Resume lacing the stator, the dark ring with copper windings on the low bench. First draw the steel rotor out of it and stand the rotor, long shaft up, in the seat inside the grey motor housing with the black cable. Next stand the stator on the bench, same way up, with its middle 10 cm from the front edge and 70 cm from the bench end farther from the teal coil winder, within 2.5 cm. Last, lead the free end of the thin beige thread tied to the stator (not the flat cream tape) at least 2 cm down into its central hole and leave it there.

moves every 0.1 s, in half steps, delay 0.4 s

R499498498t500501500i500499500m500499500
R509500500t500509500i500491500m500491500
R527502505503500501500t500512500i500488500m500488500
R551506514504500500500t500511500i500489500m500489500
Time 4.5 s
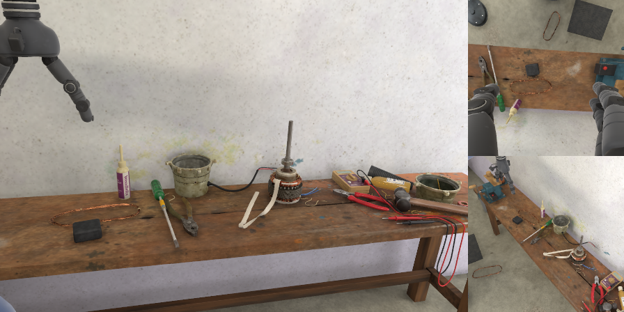C520 R405548430500600500402500479152t500408677i515590678m485590678e503427395

R575510522505500502500t500509499i500490499m500490499
R590514526507500501500t500507500i500489500m500489500e581508493
R598516529507500501500t500506500i500489500m500489500e583504488
R597514527507500501500t500506500i500489500m500489500
R600514528507500501500t500507500i500489500m500489500
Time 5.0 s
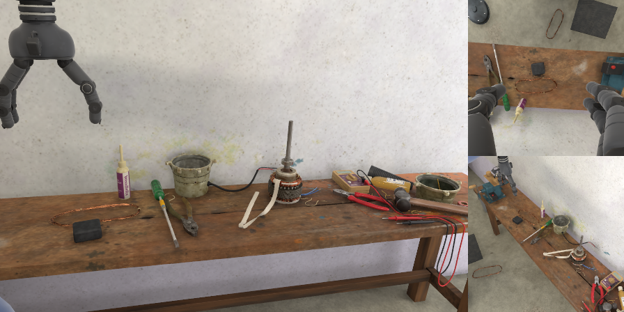C520 R413549433500600502402500479134t500421677i515577679m485577679e509427395

R598514529507500501500t500507500i500489500m500489500e586514481
R598514529507500501500t500508500i500489500m500489500e583514479
R598514529509500500500t500508500i500488500m500488500e581514475
R600516530510500502500t500509500i500495500m500495500e580518473
R599514531507500501500t500509500i500495500m500495500
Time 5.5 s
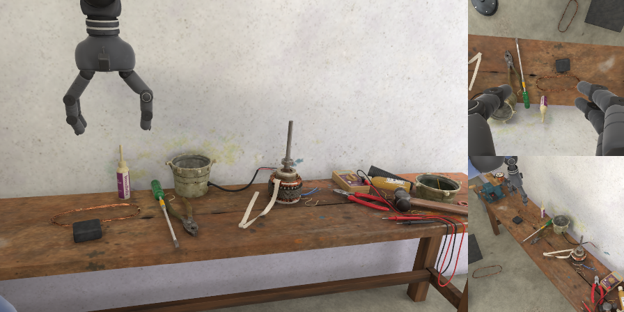C520 R444555443498600509402500479105t500432677i515559678m485559678e537430390

R598514529507500501500t500509500
R598516529509502500500t500503500i500499500m500499500e575522467
R598516529509502500500t500505499i500493499m500493499e579542467
R598514529509500500500i500499500m500499500e581556466
R600516530507500501500t500508499i500494499m500494499e575544462
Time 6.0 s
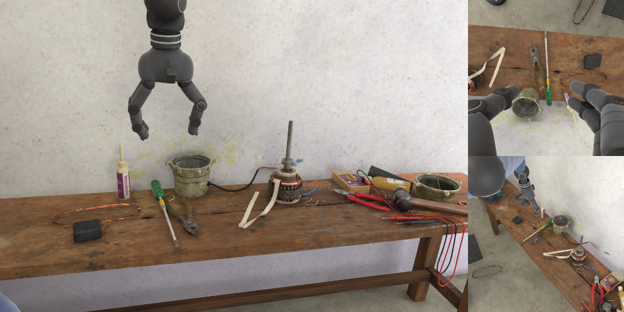C520 R472559451496599516402500478082t500445677i515549678m485549678e560434382

R598514529508500503500t500502500i500502500m500502500e573548459
R598512529509500500500i500502500m500502500e571552458
R600514530509500500500
R598514529509500500500
R598514529510502502500
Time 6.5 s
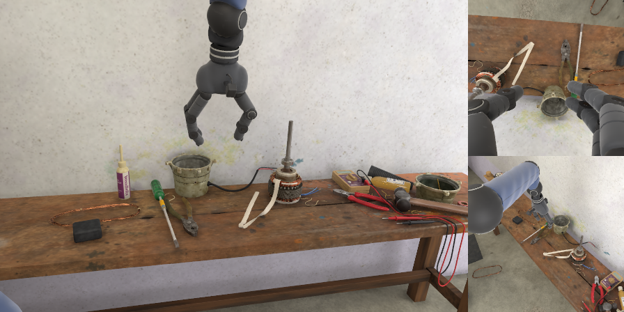C520 R500565460494597523402499479070t500452676i515544678m485544678e581446371

R598514529510502502500e546524461
R598514529507500501500e536518468
R592512527507500501500e532518469
R576512521507500501500
R554506516506500499500
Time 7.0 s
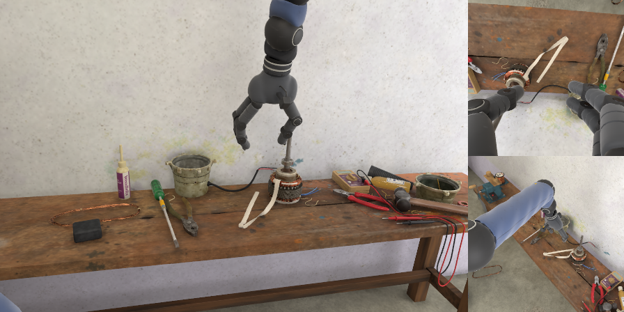C520 R525569468493595529402500479074t500451676i515547678m485547678e594453362

R528500509e511520490
R510498502
hold
hold
hold
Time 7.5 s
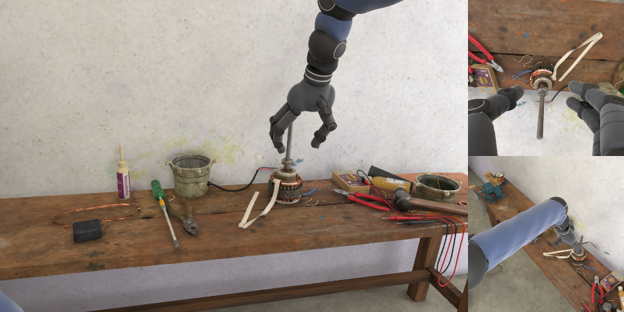C520 R546573475492594534402500479074t500451676i515547678m485547678e602458353

hold
hold
R495492498
R494492496
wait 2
R498506510t500502500i500498500m500498500
R495516522t500510500i500490500m500490500
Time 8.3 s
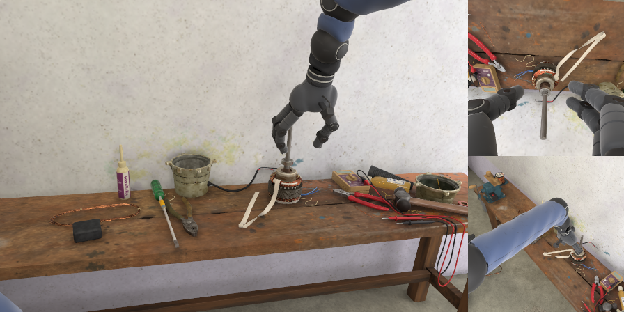C520 R546573475493594534402500479074t500451676i515547678m485547678e602459353

R490530536t500512500i500488500m500488500
R489540547t500512500i500488500m500488500
R488544550t500503500i500497500m500497500
R489544547t500512497i500491498m500491498
R492538535t500503500i500498500m500498500e465522534
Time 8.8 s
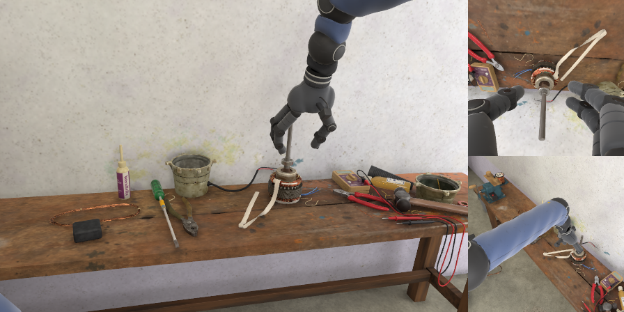C520 R545576478493594534402500479064t500456676i515543678m485543678e598460358

R496532524t500513497i500490498m500490498e473520526
R498526514t500498501i500501501m500501501e480516518
R497524508t500497501
R497510504
hold
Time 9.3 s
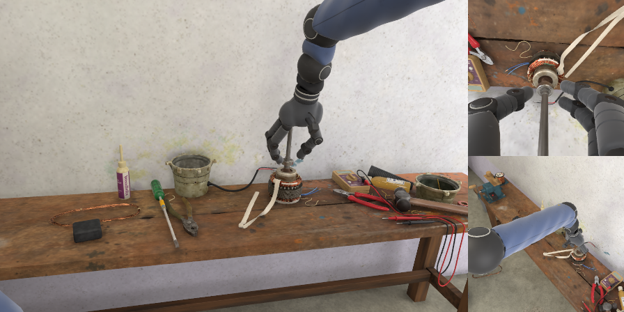C520 R543588490493594534402500479041t500468675i515532677m485532677e589465368

hold
Rt500503500i500496500m500496500
Rt500504500i500495500m500495500
R499496498t500504500
Rt500504500i500495500m500495500
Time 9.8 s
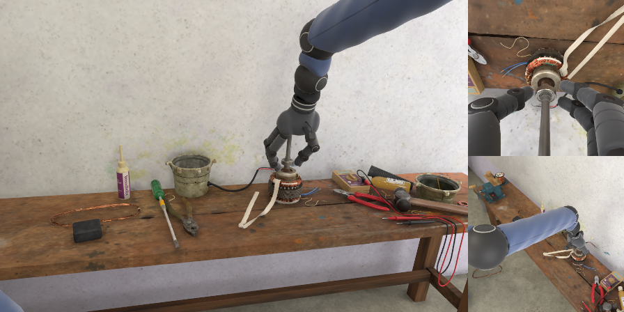C520 R542593492493594534402500479043t500467676i515532678m485532678e587467370

Rt500504500i500495500m500495500
Rt500504500i500495500m500495500
Rt500499500i500495500m500495500
Ri500495500m500495500
Ri500495500m500501500
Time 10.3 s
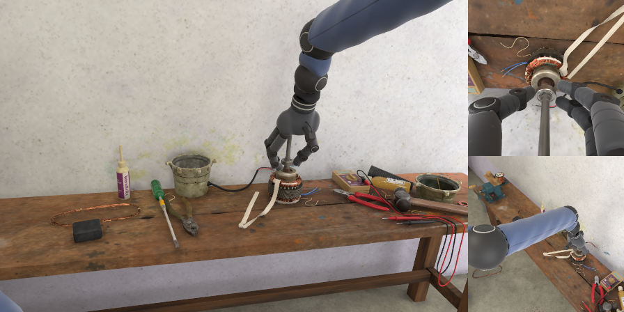C520 R542593492493594534402500479034t500471676i515527678m485527678e587467370

Rt500511497i500494498m500494498
Rt500522492i500488495m500487495
Rt500524491i500486494m500484494
Rt500519493i500487495m500486495
Rt500519494m500485495
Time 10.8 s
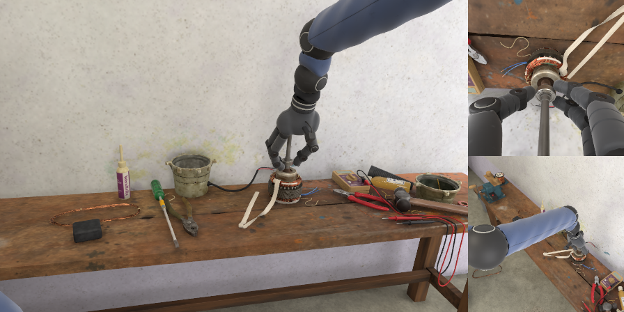C520 R542593492493594534402500479029t500470677i515521678m485523678e587467370

hold
Rt500519493i500486495
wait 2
R497478499t500521492i500485494m500484494
R497458499
R497432499t500524490i500482493m500481493
R500410496t500527489i500480492m500479492
R500404496e506466490
R495408498e500466496
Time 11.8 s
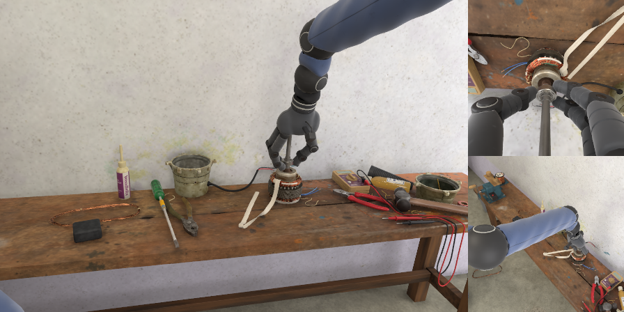C520 R542591493493594534402500479024t500474676i515521678m485522678e587465369

R468420502500500500500t500526489e486474509
R437432503e471476523
R411458504e455486537
R400478508e447496543
R394492506e442500545
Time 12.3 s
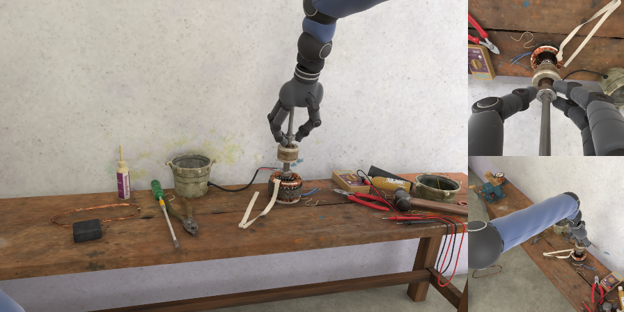C520 R542572492493594535402500479024t500475676i515521678m485522678e590458366

R400492503e443498543
R400490503e442500541
R396492505e437500541
R396494505e432506543
R399492506e431506541
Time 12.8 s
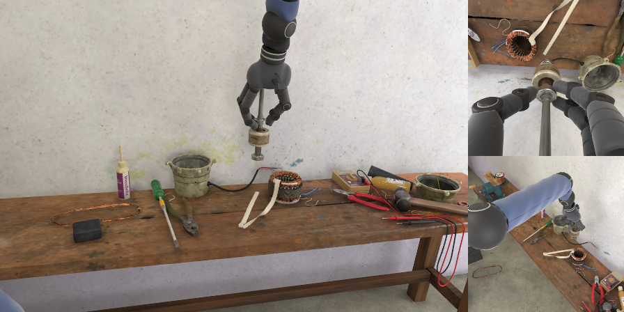C520 R519564495493594534402500479024t500475676i515521678m485522678e579453374

R402490504e435504535
R411490504e438504532
R430490502e448510527
R453490500e464504517
R477492498
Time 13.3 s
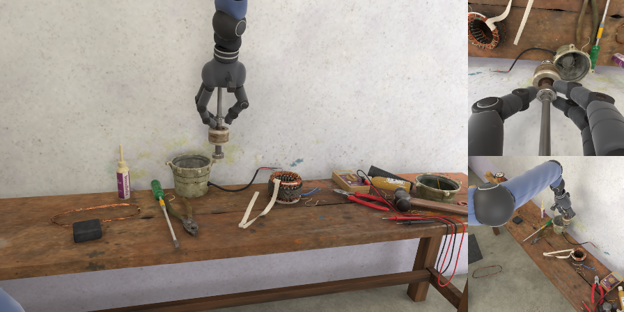C520 R488565497493594534402500479024t500475676i515521678m485522678e559452387

hold
hold
hold
hold
hold
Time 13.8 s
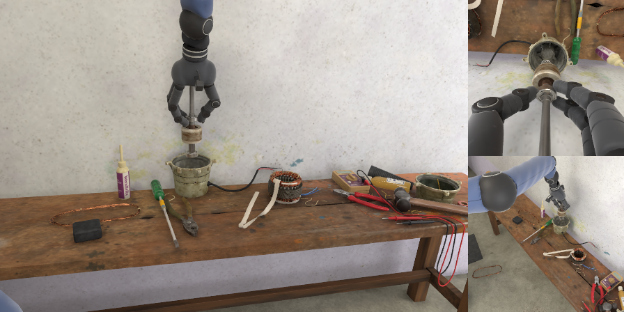C520 R475565498493594534402500479024t500475676i515521678m485521678e551452390

R503490496
hold
hold
R498490496
hold
R499498494504500500500
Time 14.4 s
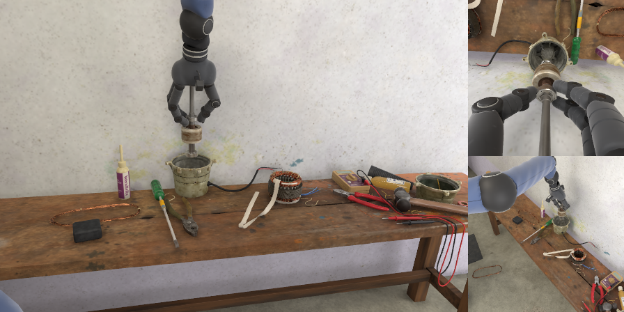C520 R475565498493594534402500479024t500475676i515521678m485521678e551452390

R499514487510500502500
R499532483515500504500
R498542481520500504500
R499542483515500504500
R497536488507500501500e508526498
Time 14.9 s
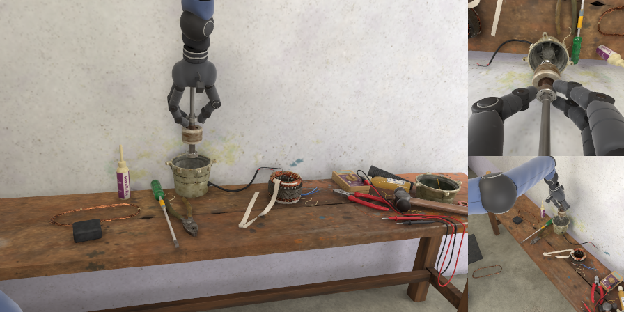C520 R475567497492592537402500479024t500475676i515521678m485521678e554454389

R497520495e494514505
R498504496
hold
hold
R500490496
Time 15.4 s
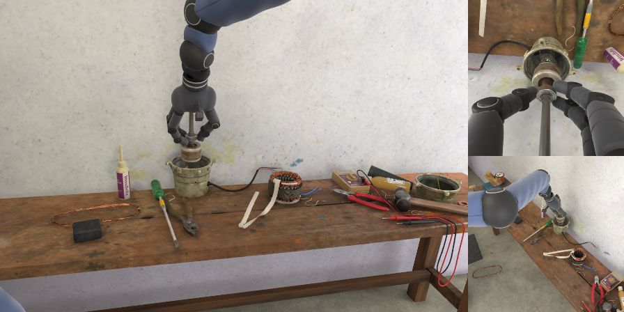C520 R474579495491588546402501479024t500475676i515521678m485522678e559461388

R499494498
R500498500
R499500498
R501500497
R501500497
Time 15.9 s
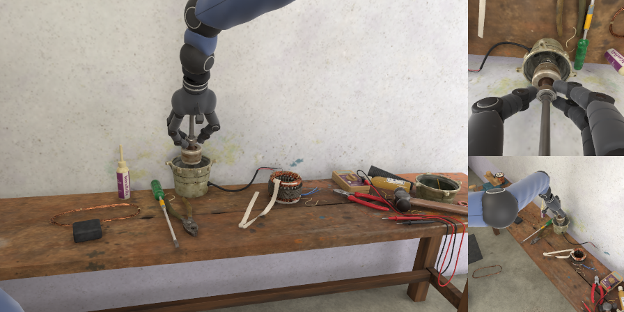C520 R475580495491588546402501479024t500475676i515521678m485522678e559461388

R500502496
R498502496
R498490496
hold
R499492498
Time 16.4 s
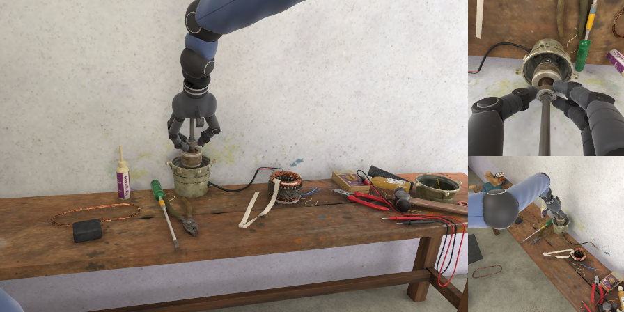C520 R475582495491588546402501479024t500475676i515521678m485522678e559463388

hold
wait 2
R499490494
R500490491
R500490491
R501490493
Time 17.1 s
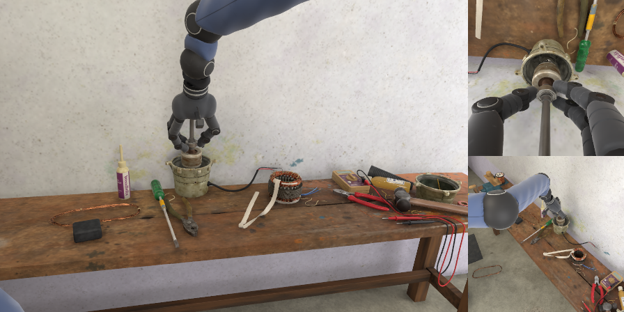C520 R475582495491588546402501479024t500475676i515521678m485522678e559463388

hold
hold
R498492496
hold
hold
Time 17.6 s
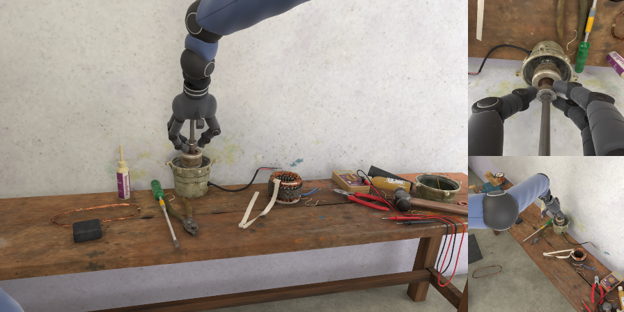C520 R475582494491588546402501479024t500475676i515521678m485522678e560463388

R498494496
R497496499498500501500
R497496504496500500500
R497494508493500499500
R497492508492500497500
R497492508492500497500
R496492506492500497500
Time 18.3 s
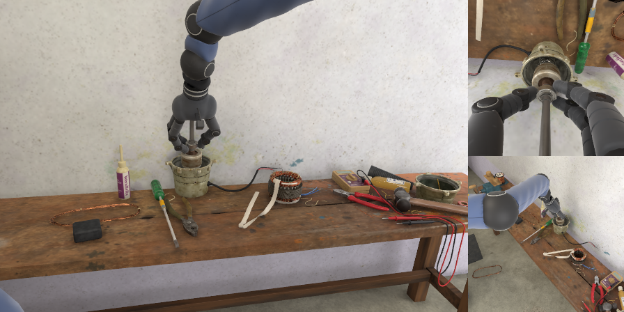C520 R475583494491589545402500479024t500475676i515521678m485522678e558464388

R496492506495500498500
R496496502497500499500
R499500498
R499500498
R499502498
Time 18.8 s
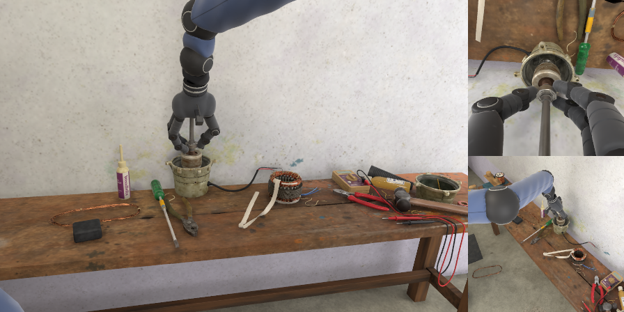C520 R475584497492592539402501479024t500475676i515521678m485522678e553463391

R498490496
R500490496
hold
hold
hold
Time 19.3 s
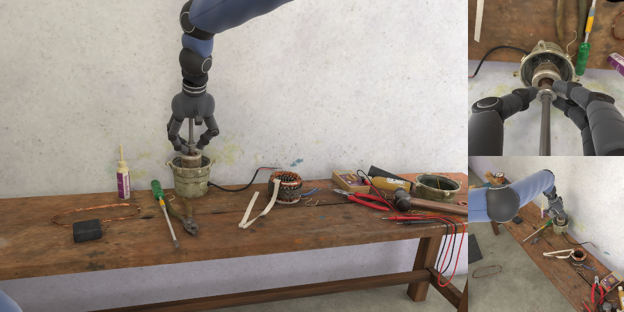C520 R474585498492592538402501479024t500475676i515520677m485522678e551464392

hold
R499496498t500516494i500487495m500487495
Rt500503499i500498499m500498499
Rt500499500i500501500m500501500
Rt500498500i500502500m500502500
Rt500497500i500503500m500503500
Rt500496500i500504500m500503500
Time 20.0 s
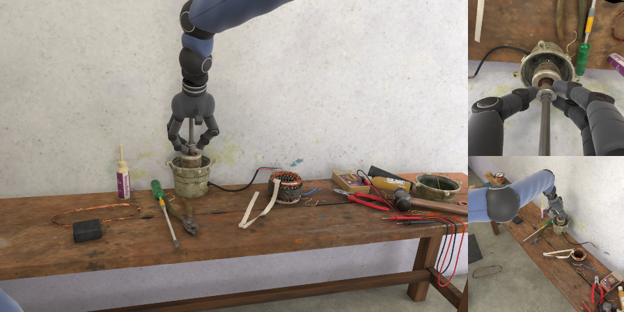C520 R474585498492592537402501479025t500474676i515521678m485522678e551464392

Rm500503500
Rt500500499
Rt500501500i500503500m500503500
Rt500501500i500503500
Rt500499501
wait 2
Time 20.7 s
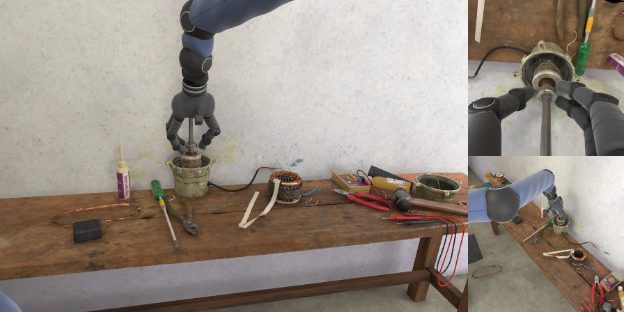C520 R474584497492592537402501479035t500470676i515526678m485527678e552464391

R499484494t500493500i500507500m500507500
R501470484t500485500i500515500m500515500
R504464471t500478500i500523500m500522500
R509468458t500474500i500527500m500526500
R517476441t500477500i500524500m500524500
R528484432497500499500e548490475
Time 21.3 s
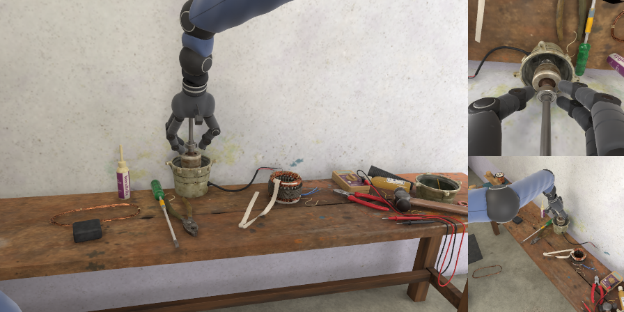C520 R475583497492592538402501479044t500466677i515532678m485532678e553463391

R554496446490500498500e544490475
R576506473483500497500e533498480
R591516497479500497500e519504489
R597518509478500495500
R597518514478500495500
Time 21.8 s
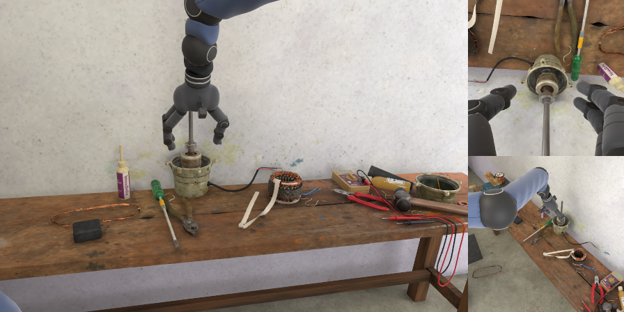C520 R479577484493592538402501479105t500436677i515563678m485563679e563459385

R600518515478500495500
R600518515480500494500
R595518515481500493500e469510519
R593520514481500493500
R589520515481500493500
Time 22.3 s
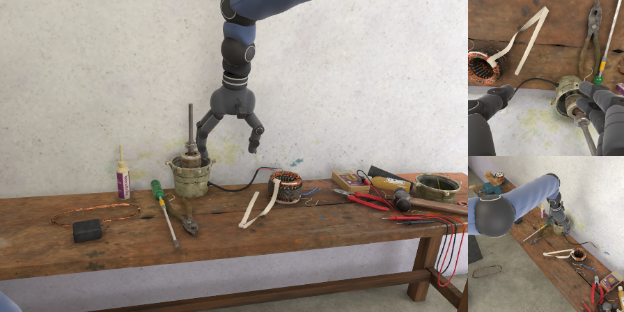C520 R506582483495598518402499479109t500433677i515565678m485565678e568460382

R579522513
R570520511
R554516508
R538512506
R520504504
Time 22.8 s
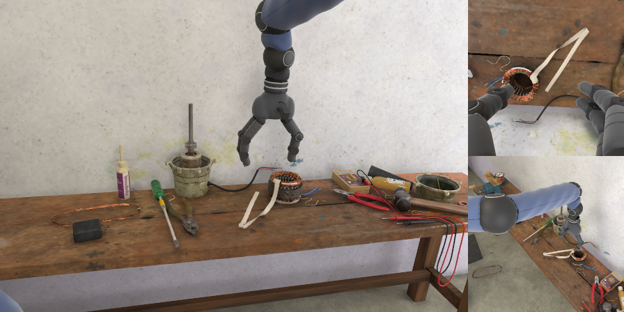C520 R532589487499600500402499478109t500433677i515565678m485565678e562464386

hold
hold
hold
R497514504
R495534509
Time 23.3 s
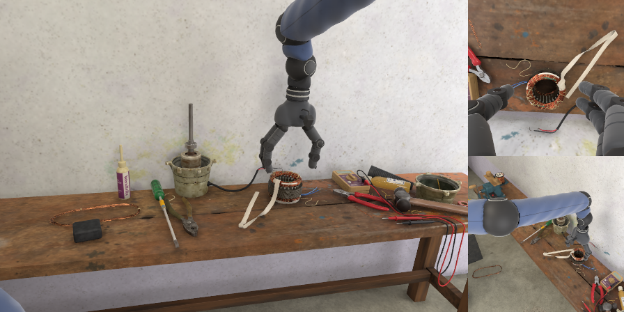C520 R544593489499600500402499478109t500433677i515565678m485565678e562467386

R494550510e461538521
R496556511
R495558509
R497558508
R498550505
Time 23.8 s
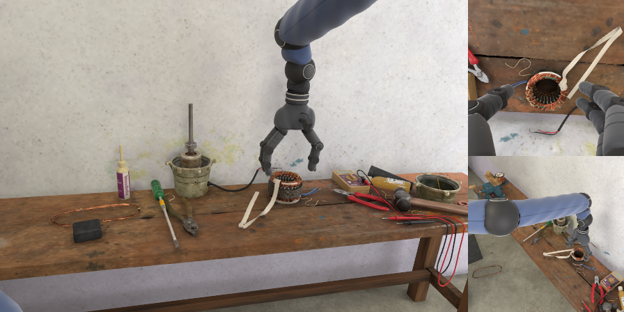C520 R543597490500600500402500478109t500433677i515565678m485565678e560470388

R496538506
R499518503
hold
R498496496
R498498496t500505500i500496500m500497500
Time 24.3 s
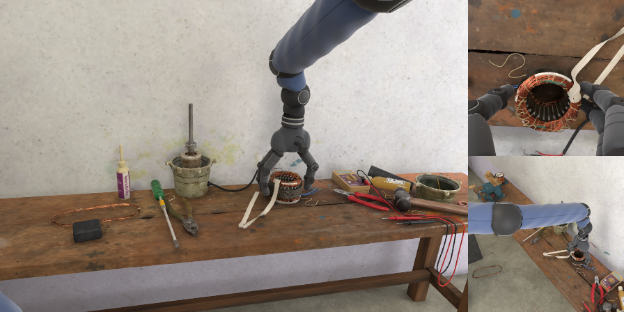C520 R542614493500600500402500478109t500433677i515565678m485565678e550482392

Rt500506500m500496500
Ri500495500
Ri500495500m500496500
Rt500503500i500495500m500496500
Ri500495500m500496500
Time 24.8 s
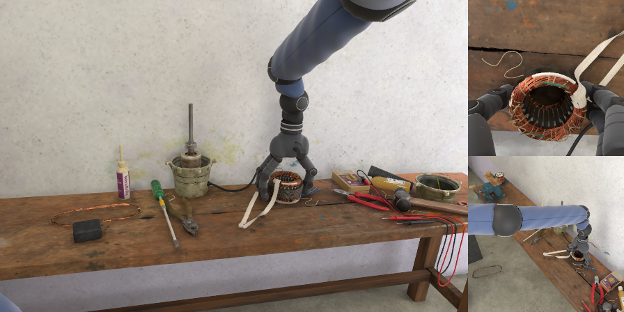C520 R542616494500600500402500478108t500434677i515564678m485565678e550483392

Rt500503500i500495500m500496500
Rt500504500i500499500m500495500
Rt500505500i500501500
Rt500505500i500501500m500495500
Rt500505500m500495500
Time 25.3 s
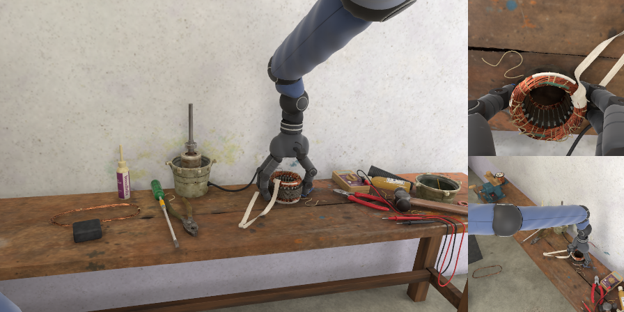C520 R542616494500600500402500478099t500437677i515558678m485560678e550483392

Rm500495500
Rt500504500m500500499
Rt500502500i500497500m500498500
Rt500512500i500490500m500491500
Rt500523498i500481499m500482499
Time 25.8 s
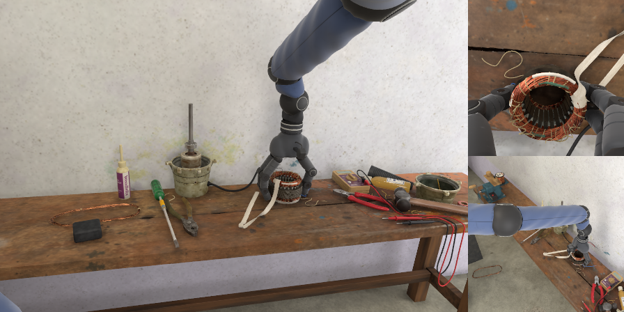C520 R542616494500600500402500478094t500440676i515559678m485555678e550483392

Rt500531496i500475498m500475497
Rt500531495i500475498m500475497
R499496498500502500500t500531495i500474498m500475497
Rt500531495m500475497
hold
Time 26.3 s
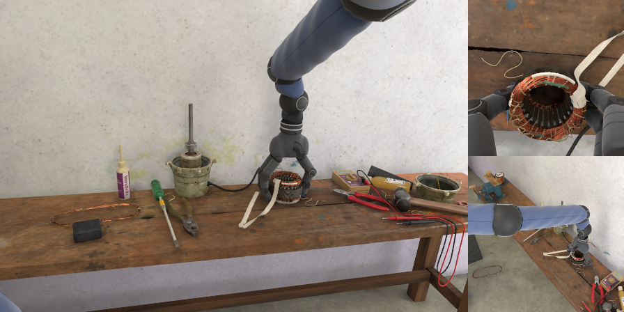C520 R542616494500600500402500478088t500444676i515556678m485553678e550483392

Ri500474497
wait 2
R501486497
R501474497
R498454496
R497432495
R501408484500508500500
R504402467500518500500t500532494i500474497m500475496e543446480
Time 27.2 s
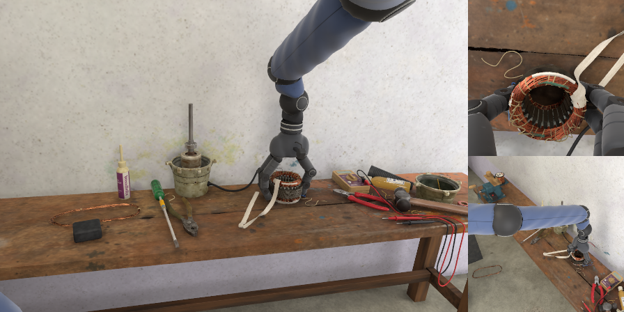C520 R542616494500600500402500479086t500445676i515556678m485552678e550483392

R509404449500526500500
R511406435498530501500
R512404428498534501500
R512406426496534502500
R512414422496534502500e565472450
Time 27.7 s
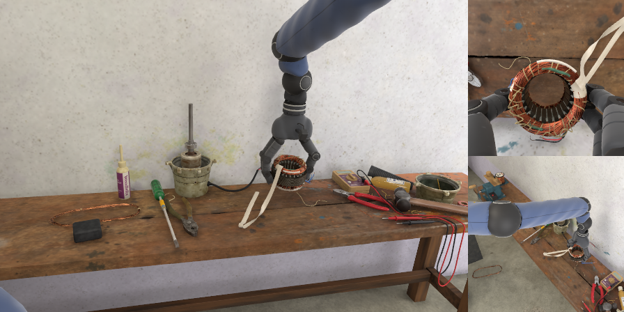C520 R543600490500600501401500486084t500446676i515555678m485548678e561471387

R513424414496532502500e562478449
R517442404496522502500e567484440
R517462399e564496439
R518488397496502502500e561508438
R516516402e553520444
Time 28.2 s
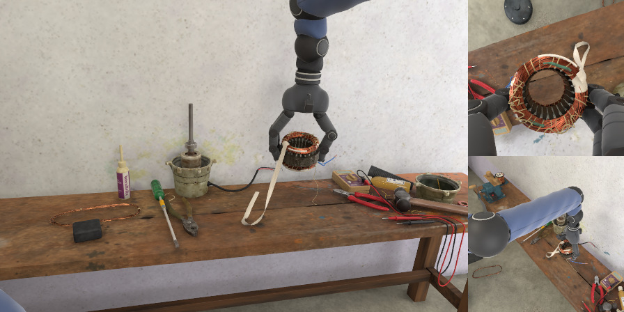C520 R547576468500600502402500520083t500447676i515556678m485548678e589458367

R511554430e528532471
R504582463e505534497
R501598484e490536516
R499596498e484538523
R493588514e472538535
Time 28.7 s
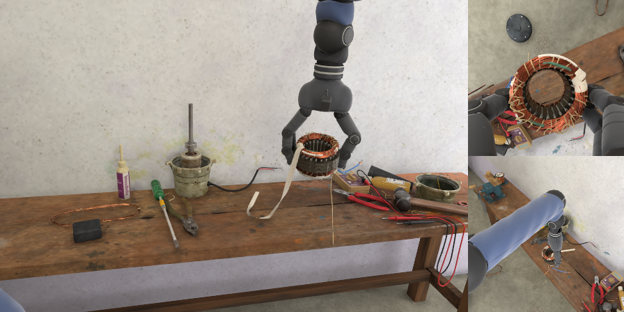C520 R552573444500600502404500527083t500447676i515556678m485548678e604459351

R490574531e461534545
R487550552
R486528564
R482512570
R483506568e440512555
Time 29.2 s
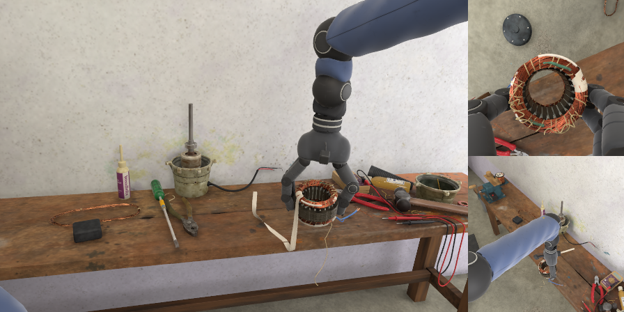C520 R552601441500600500404500527083t500447676i515556678m485548678e602468355

R487504552
R491506533
R497510512
R499508503
R498502501
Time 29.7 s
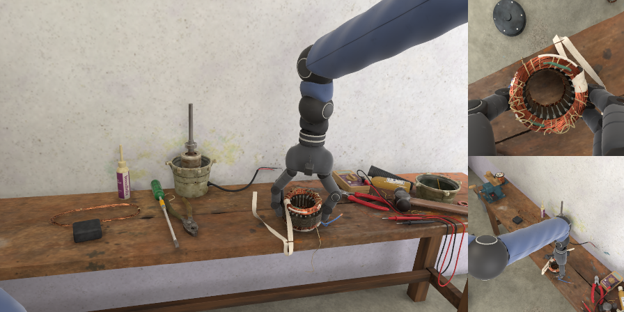C520 R548613460500600500404500527083t500447676i515556678m485548678e585474371

hold
hold
R498492496
hold
hold
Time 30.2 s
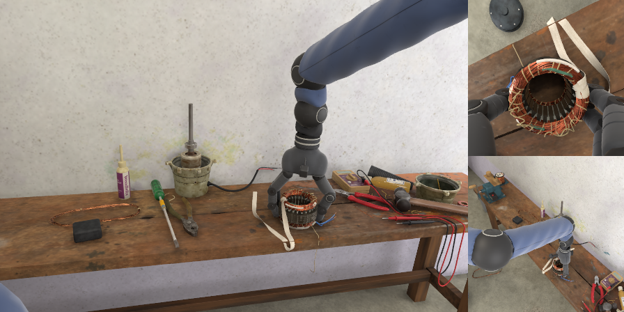C520 R547616463500600500404500527081t500448676i515555678m485547678e583476373

hold
hold
hold
hold
hold
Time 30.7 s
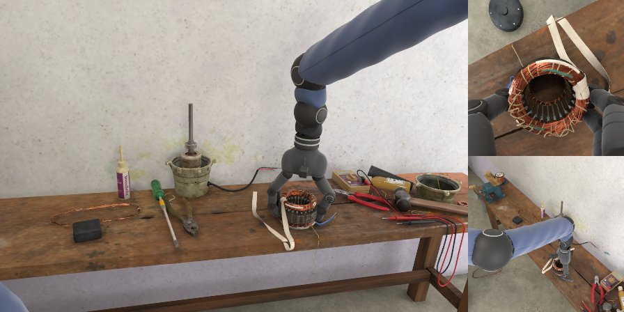C520 R547616463499600500404500527081t500448676i515555678m485547678e583476373

hold
hold
hold
hold
hold
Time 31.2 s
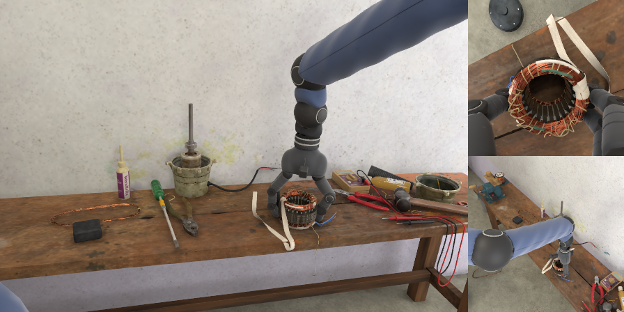C520 R547616463499600500404499527081t500448676i515555678m485547678e583476373

hold
hold
hold
hold
hold
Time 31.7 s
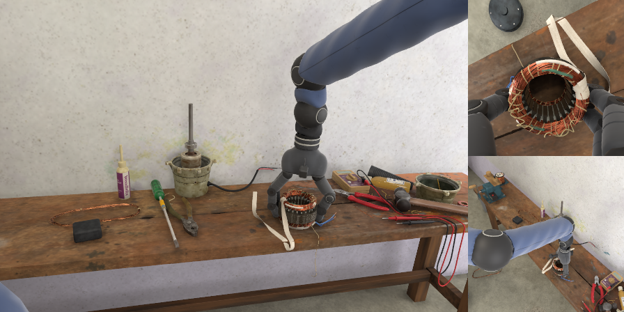C520 R547616463499600500404499527081t500448676i515555678m485547678e583476373

hold
R499488498
hold
hold
R499490498500500500500
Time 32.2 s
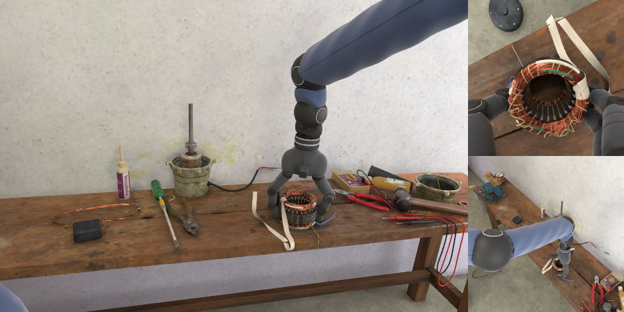C520 R547616463499600500404499527081t500448676i515555678m485547678e583476373

R499488498
hold
hold
hold
R499488498
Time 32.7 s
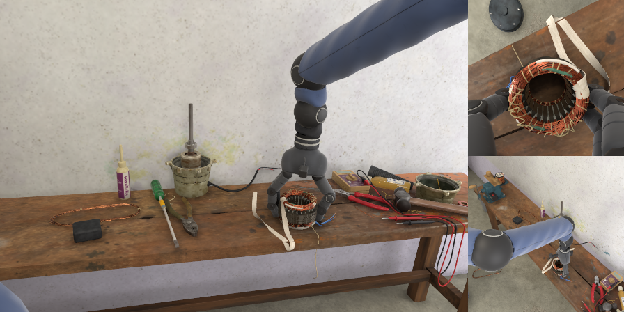C520 R547616463499600500404500527081t500448676i515555678m485547678e583476373

hold
hold
hold
R499496498t500523497i500479498m500483497
Rt500509500i500492500m500493500
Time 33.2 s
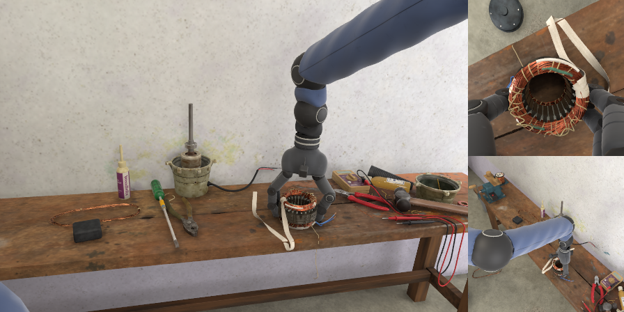C520 R547616463499600500404500527081t500448676i515555678m485547678e583476373

Rt500499500i500501500m500501500
Rt500498500i500502500m500502500
Rt500498500i500503500m500503500
Rt500497500i500504500m500503500
Rt500491500i500510500m500513500
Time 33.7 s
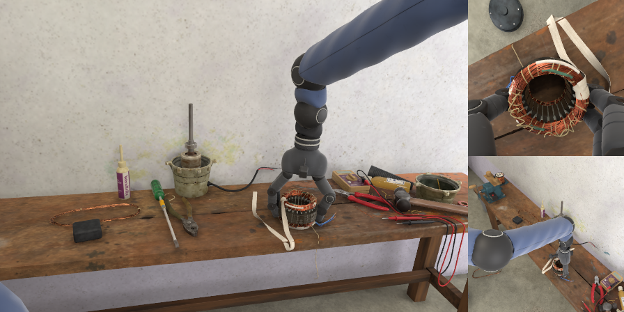C520 R547616463499600500404499527082t500447676i515555678m485547678e583477373

Rt500490500i500510500m500515499
Rt500494500i500504500m500512499
Rt500499500i500498500m500503500
Ri500495500
Rm500498500
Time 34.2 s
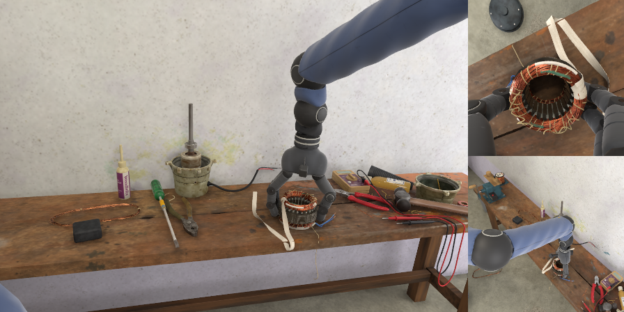C520 R547616463500600500404500527093t500441676i515561678m485554678e583476373

Rm500498500
Rm500499500
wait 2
R498484496
R497466495
R497444493
R499428487
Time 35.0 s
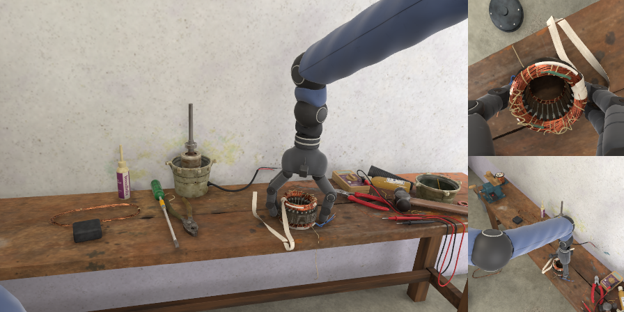C520 R547616463499600500404500527104t500436676i515562678m485562678e583476373

R498430472
R498440459502500499500t500503500i500497500m500496500
R500464449509500496500t500512500i500488500m500488500
R502488444519500493500i500488500m500488500e556492445
R507504444528500493500t500509500i500488500m500488500
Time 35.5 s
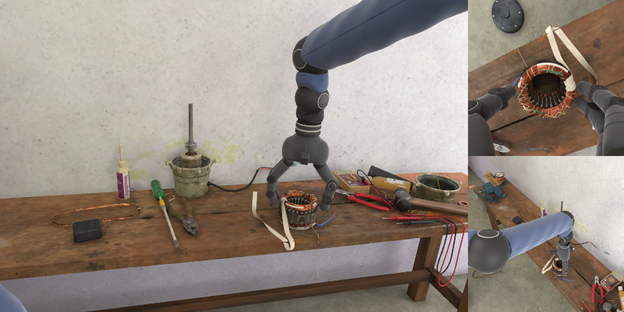C520 R547603461499600500404499527104t500436676i515562678m485562678e589470368

R507510444532500494500t500505500i500488500m500488500
R508514443533500491500t500504500i500488500m500488500
R508514446535500490500t500509500i500488500m500488500
R505514449536500492500t500512500i500495500m500495500
R506516451534500493500t500512500i500495500m500495500
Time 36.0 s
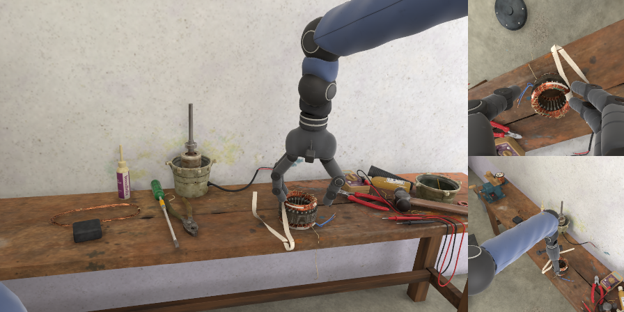C520 R548599447505598517404500527079t500447676i515550678m485549678e605469351

R506522455534500493500t500505499i500494499m500495499
R505526460536500492500t500501500i500497500m500498500
R506532462530500493500t500506499i500496499m500496499
R507536463522500496500t500515497i500490498m500490498
R505546469518498496500t500501500i500499500m500499500
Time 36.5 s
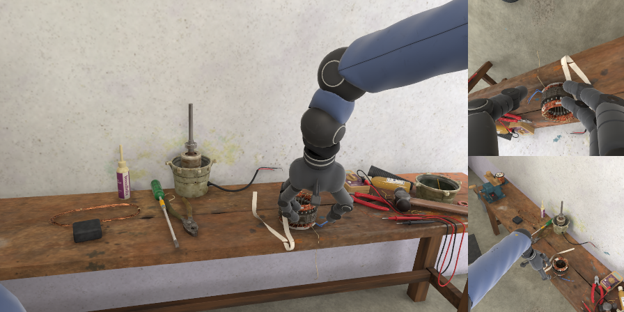C520 R550603434514587548404500527054t500461676i515537678m485537678e617475333

R506558471518498496500t500497501i500503501m500503501
R505566473516500497500
R505558478514500498500t500497501e494542505
R502544486513498499500e495540503
R503524492508498498500i500501500e495530503
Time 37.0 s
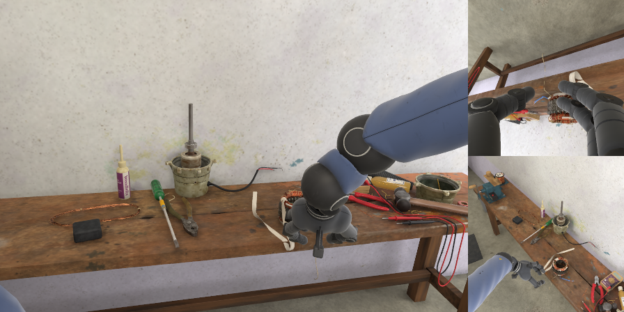C520 R552613426518574564404500527036t500470674i515529677m485529676e621481327

Re495512504
hold
hold
hold
hold
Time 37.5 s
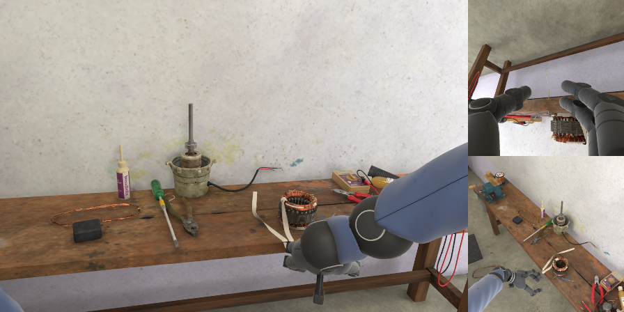C520 R553627421520567572404500527049t500464676i515535678m485535678e619490328

hold
R498498501
hold
hold
hold
R502506508t500507500i500492500m500493500e498512501
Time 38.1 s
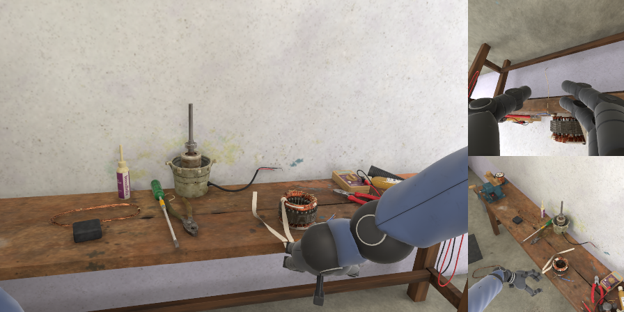C520 R553627422520566572404500527049t500463676i515535678m485535678e619490328

R502516519t500511500i500488500m500488500e494522505
R504526527t500511500i500488500m500488500
R504530531t500506499i500495499m500495499
R506530532t500502500i500497500m500498500
R507524528t500506499i500495499m500495499
R506520526t500515495i500488496m500488496
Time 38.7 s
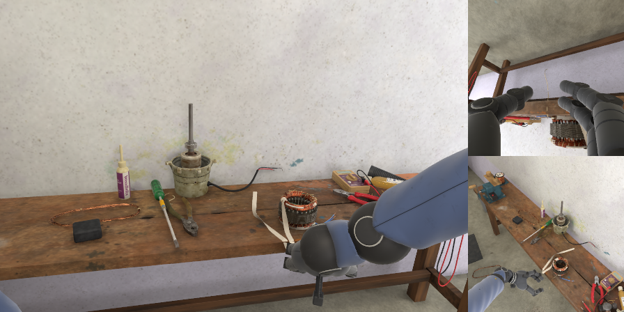C520 R553629424520566572404500527039t500469676i515530678m485530678e619493328

R504518522t500502500i500498500m500498500
R505516520t500496501i500503501m500503501
R506514517t500492503
R502506510
hold
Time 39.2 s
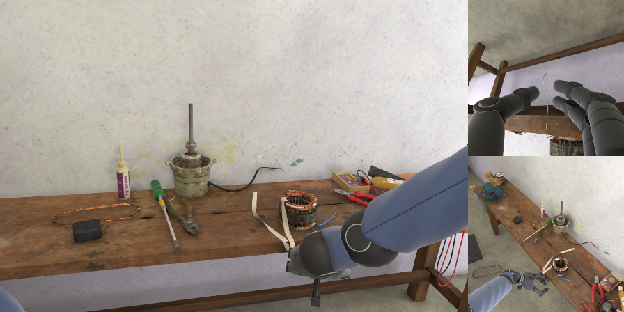C520 R555637432520566572404500527017t500480675i515520677m485520677e614497335

R499496498
Rt500503500i500497500m500497500
Rt500504500i500496500m500496500
Ri500496500
Rt500504500i500496500m500496500
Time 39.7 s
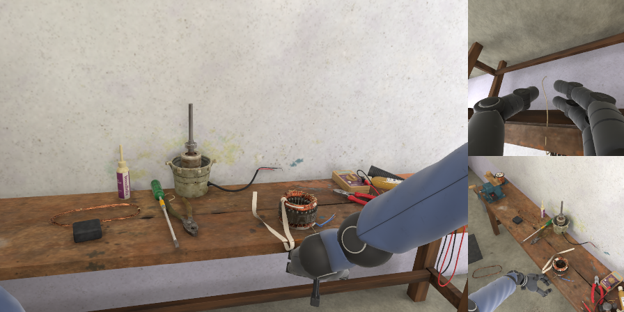C520 R556641436520566572404500527023t500477676i515522678m485522678e612499337

Rt500504500i500496500m500496500
Rt500504500i500496500m500496500
Rt500504500i500496500m500496500
Rt500504500i500496500m500496500
Rt500504500i500496500m500496500
Rt500504500i500496500m500496500
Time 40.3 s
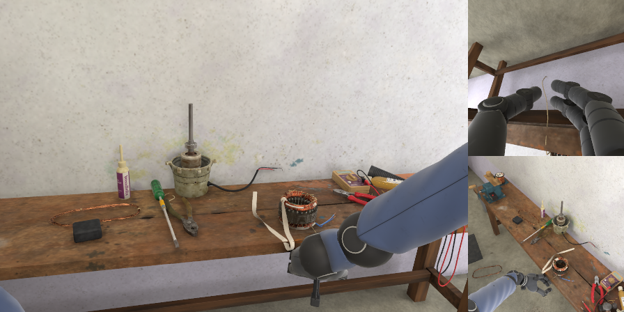C520 R556641436520566572404500527013t500482676i515517678m485517678e612499337

Rt500504500i500495500m500496500
Rt500504500i500495500m500496500
Rt500499500i500499500m500501500
Rt500509496i500493497m500493497
Rt500519490i500485493m500485493
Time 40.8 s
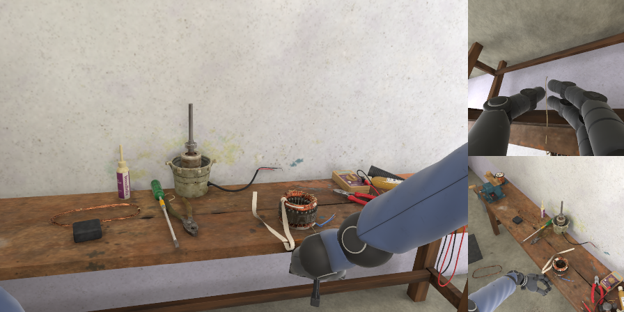C520 R556641436520566572404500527000t500489676i515511678m485511678e612499337

Rt500526486i500480490m500479490
Rt500520488m500483492
hold
Rt500518489
hold
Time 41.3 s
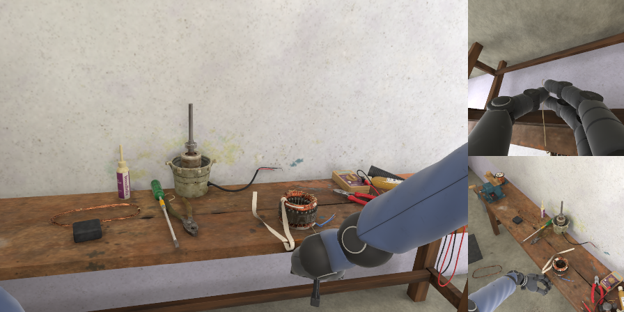C520 R556641436520566572404500527000t500496674i515504676m485505676e612499337

hold
R501480493494500501500
R501460484486500504500
R505442478478500506500
R506432475470498507500e524450471
R505428482467498509500
R503426492464500508500
R503428501464502508500
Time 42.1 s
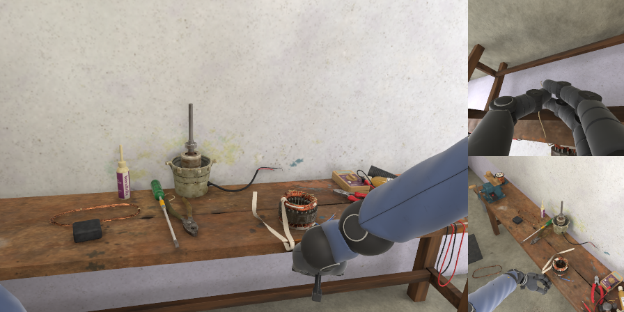C520 R556636434519571568404500527000t500498673i515504676m485504676e616493332

R500428509462502509500
R499430516461500507500
R496432524461500507500
R496438533461500507500e461476567
R494442538461500507500
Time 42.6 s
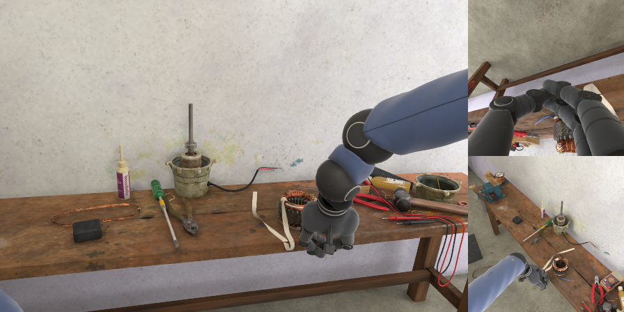C520 R557618431511589544404499526000t500498673i515504676m485504676e619483330

R490448545463502506500
R485458549469502506500
R482474555482500504500
R477486559
R474494558497500499500
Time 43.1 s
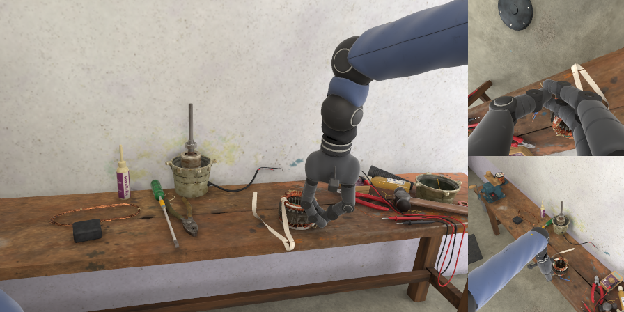C520 R556602438502599512404499526000t500498673i515504676m485504676e609477346

R476500553e448500553
R479504541
R484506527
R486512518
R487512510
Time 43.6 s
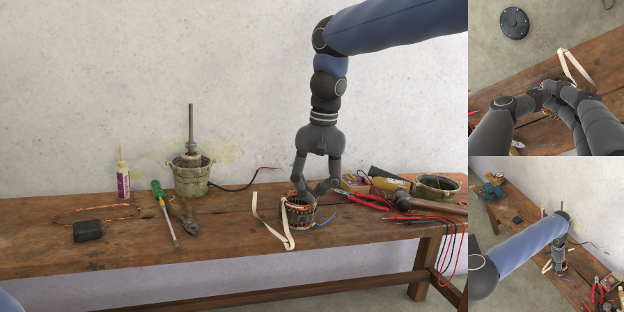C520 R551598453499600500404499527000t500498673i515504676m485504676e595477362

R493506503
hold
R497494499502500499500
hold
hold
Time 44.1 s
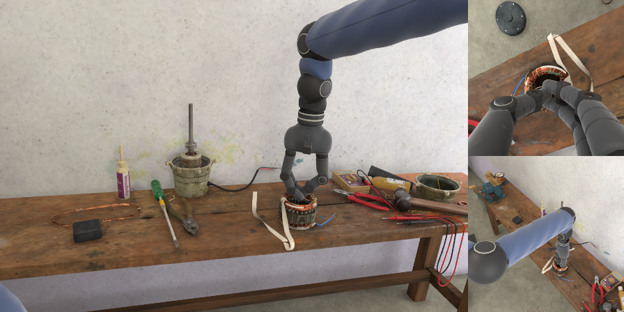C520 R547601460500600499404500527000t500498673i515504676m485504676e590478367

hold
Ri500484492
Rt500510494i500491495m500491495
Rt500494501i500505500m500504500
Rt500483503i500514502m500513502
Rt500481504i500515502m500515503
Rt500480505i500516503m500516503
Rt500493502i500506501m500507501
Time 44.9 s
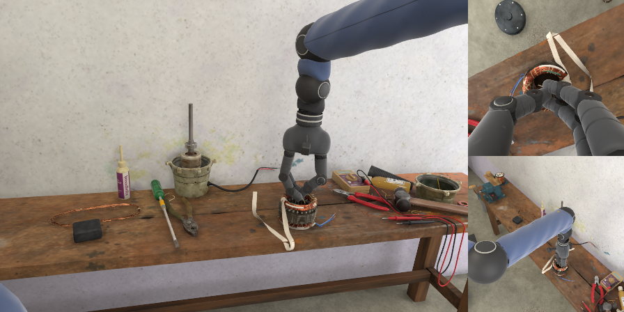C520 R547601460500600500404500527000t500498673i515504676m485504676e590478367

Rt500499500i500501500m500502500
Rt500502500m500499500
hold
Rt500496500i500504500m500504500
R499490498t500495500i500505500m500505500
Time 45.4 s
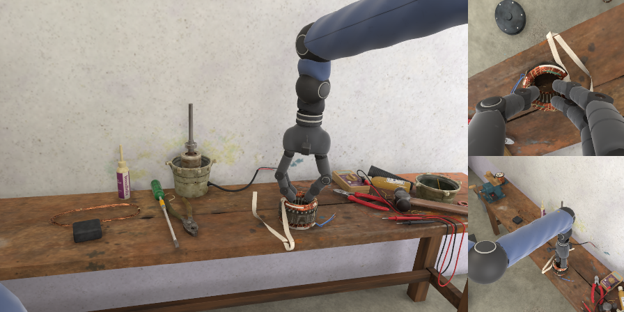C520 R547601460500600500404500527020t500478677i515520678m485520678e590478367

R499482498i500505500
R499476498
R501476497
R500474496
R501470493
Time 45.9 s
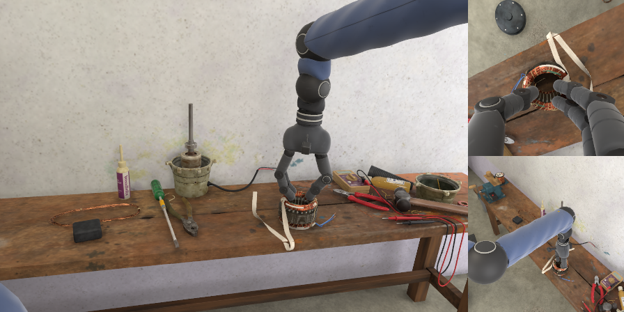C520 R547600460500600500404500527025t500475677i515523678m485523678e590478367

R501456488e505468496
R500440482e507454492
R501430479e512452488
R502432477e508458489
R502446481e508470489
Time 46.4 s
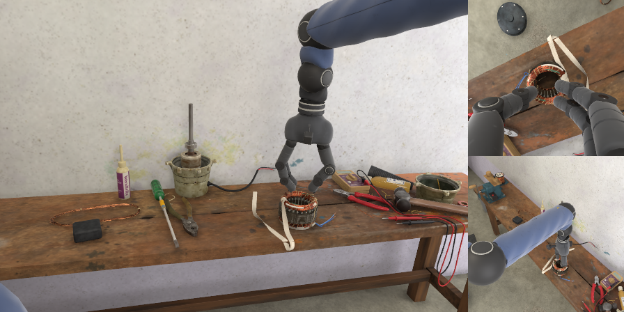C520 R547594459500600500404500527028t500474677i515524678m485524678e592476365

R503462488e499474498
R501480493
hold
hold
hold
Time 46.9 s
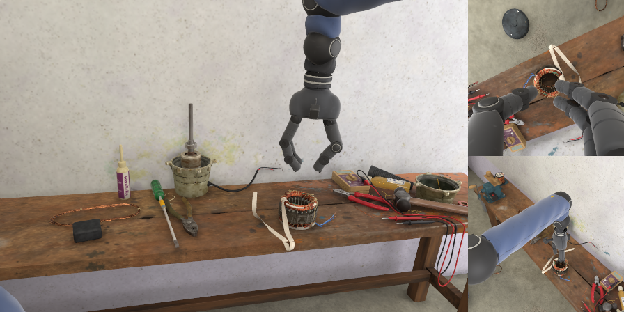C520 R548578454500600501404500527028t500474677i515524678m485524678e596463361

hold
hold
hold
hold
hold
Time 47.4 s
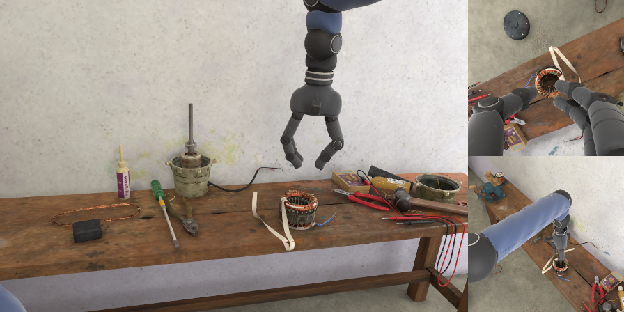C520 R548576454500600500404500527028t500474677i515524678m485524678e596461360

hold
hold
hold
hold
hold
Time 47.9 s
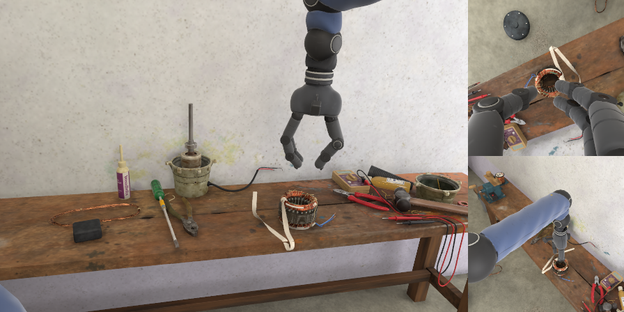C520 R548576454500600500404500527028t500474677i515524678m485524678e596461360

done
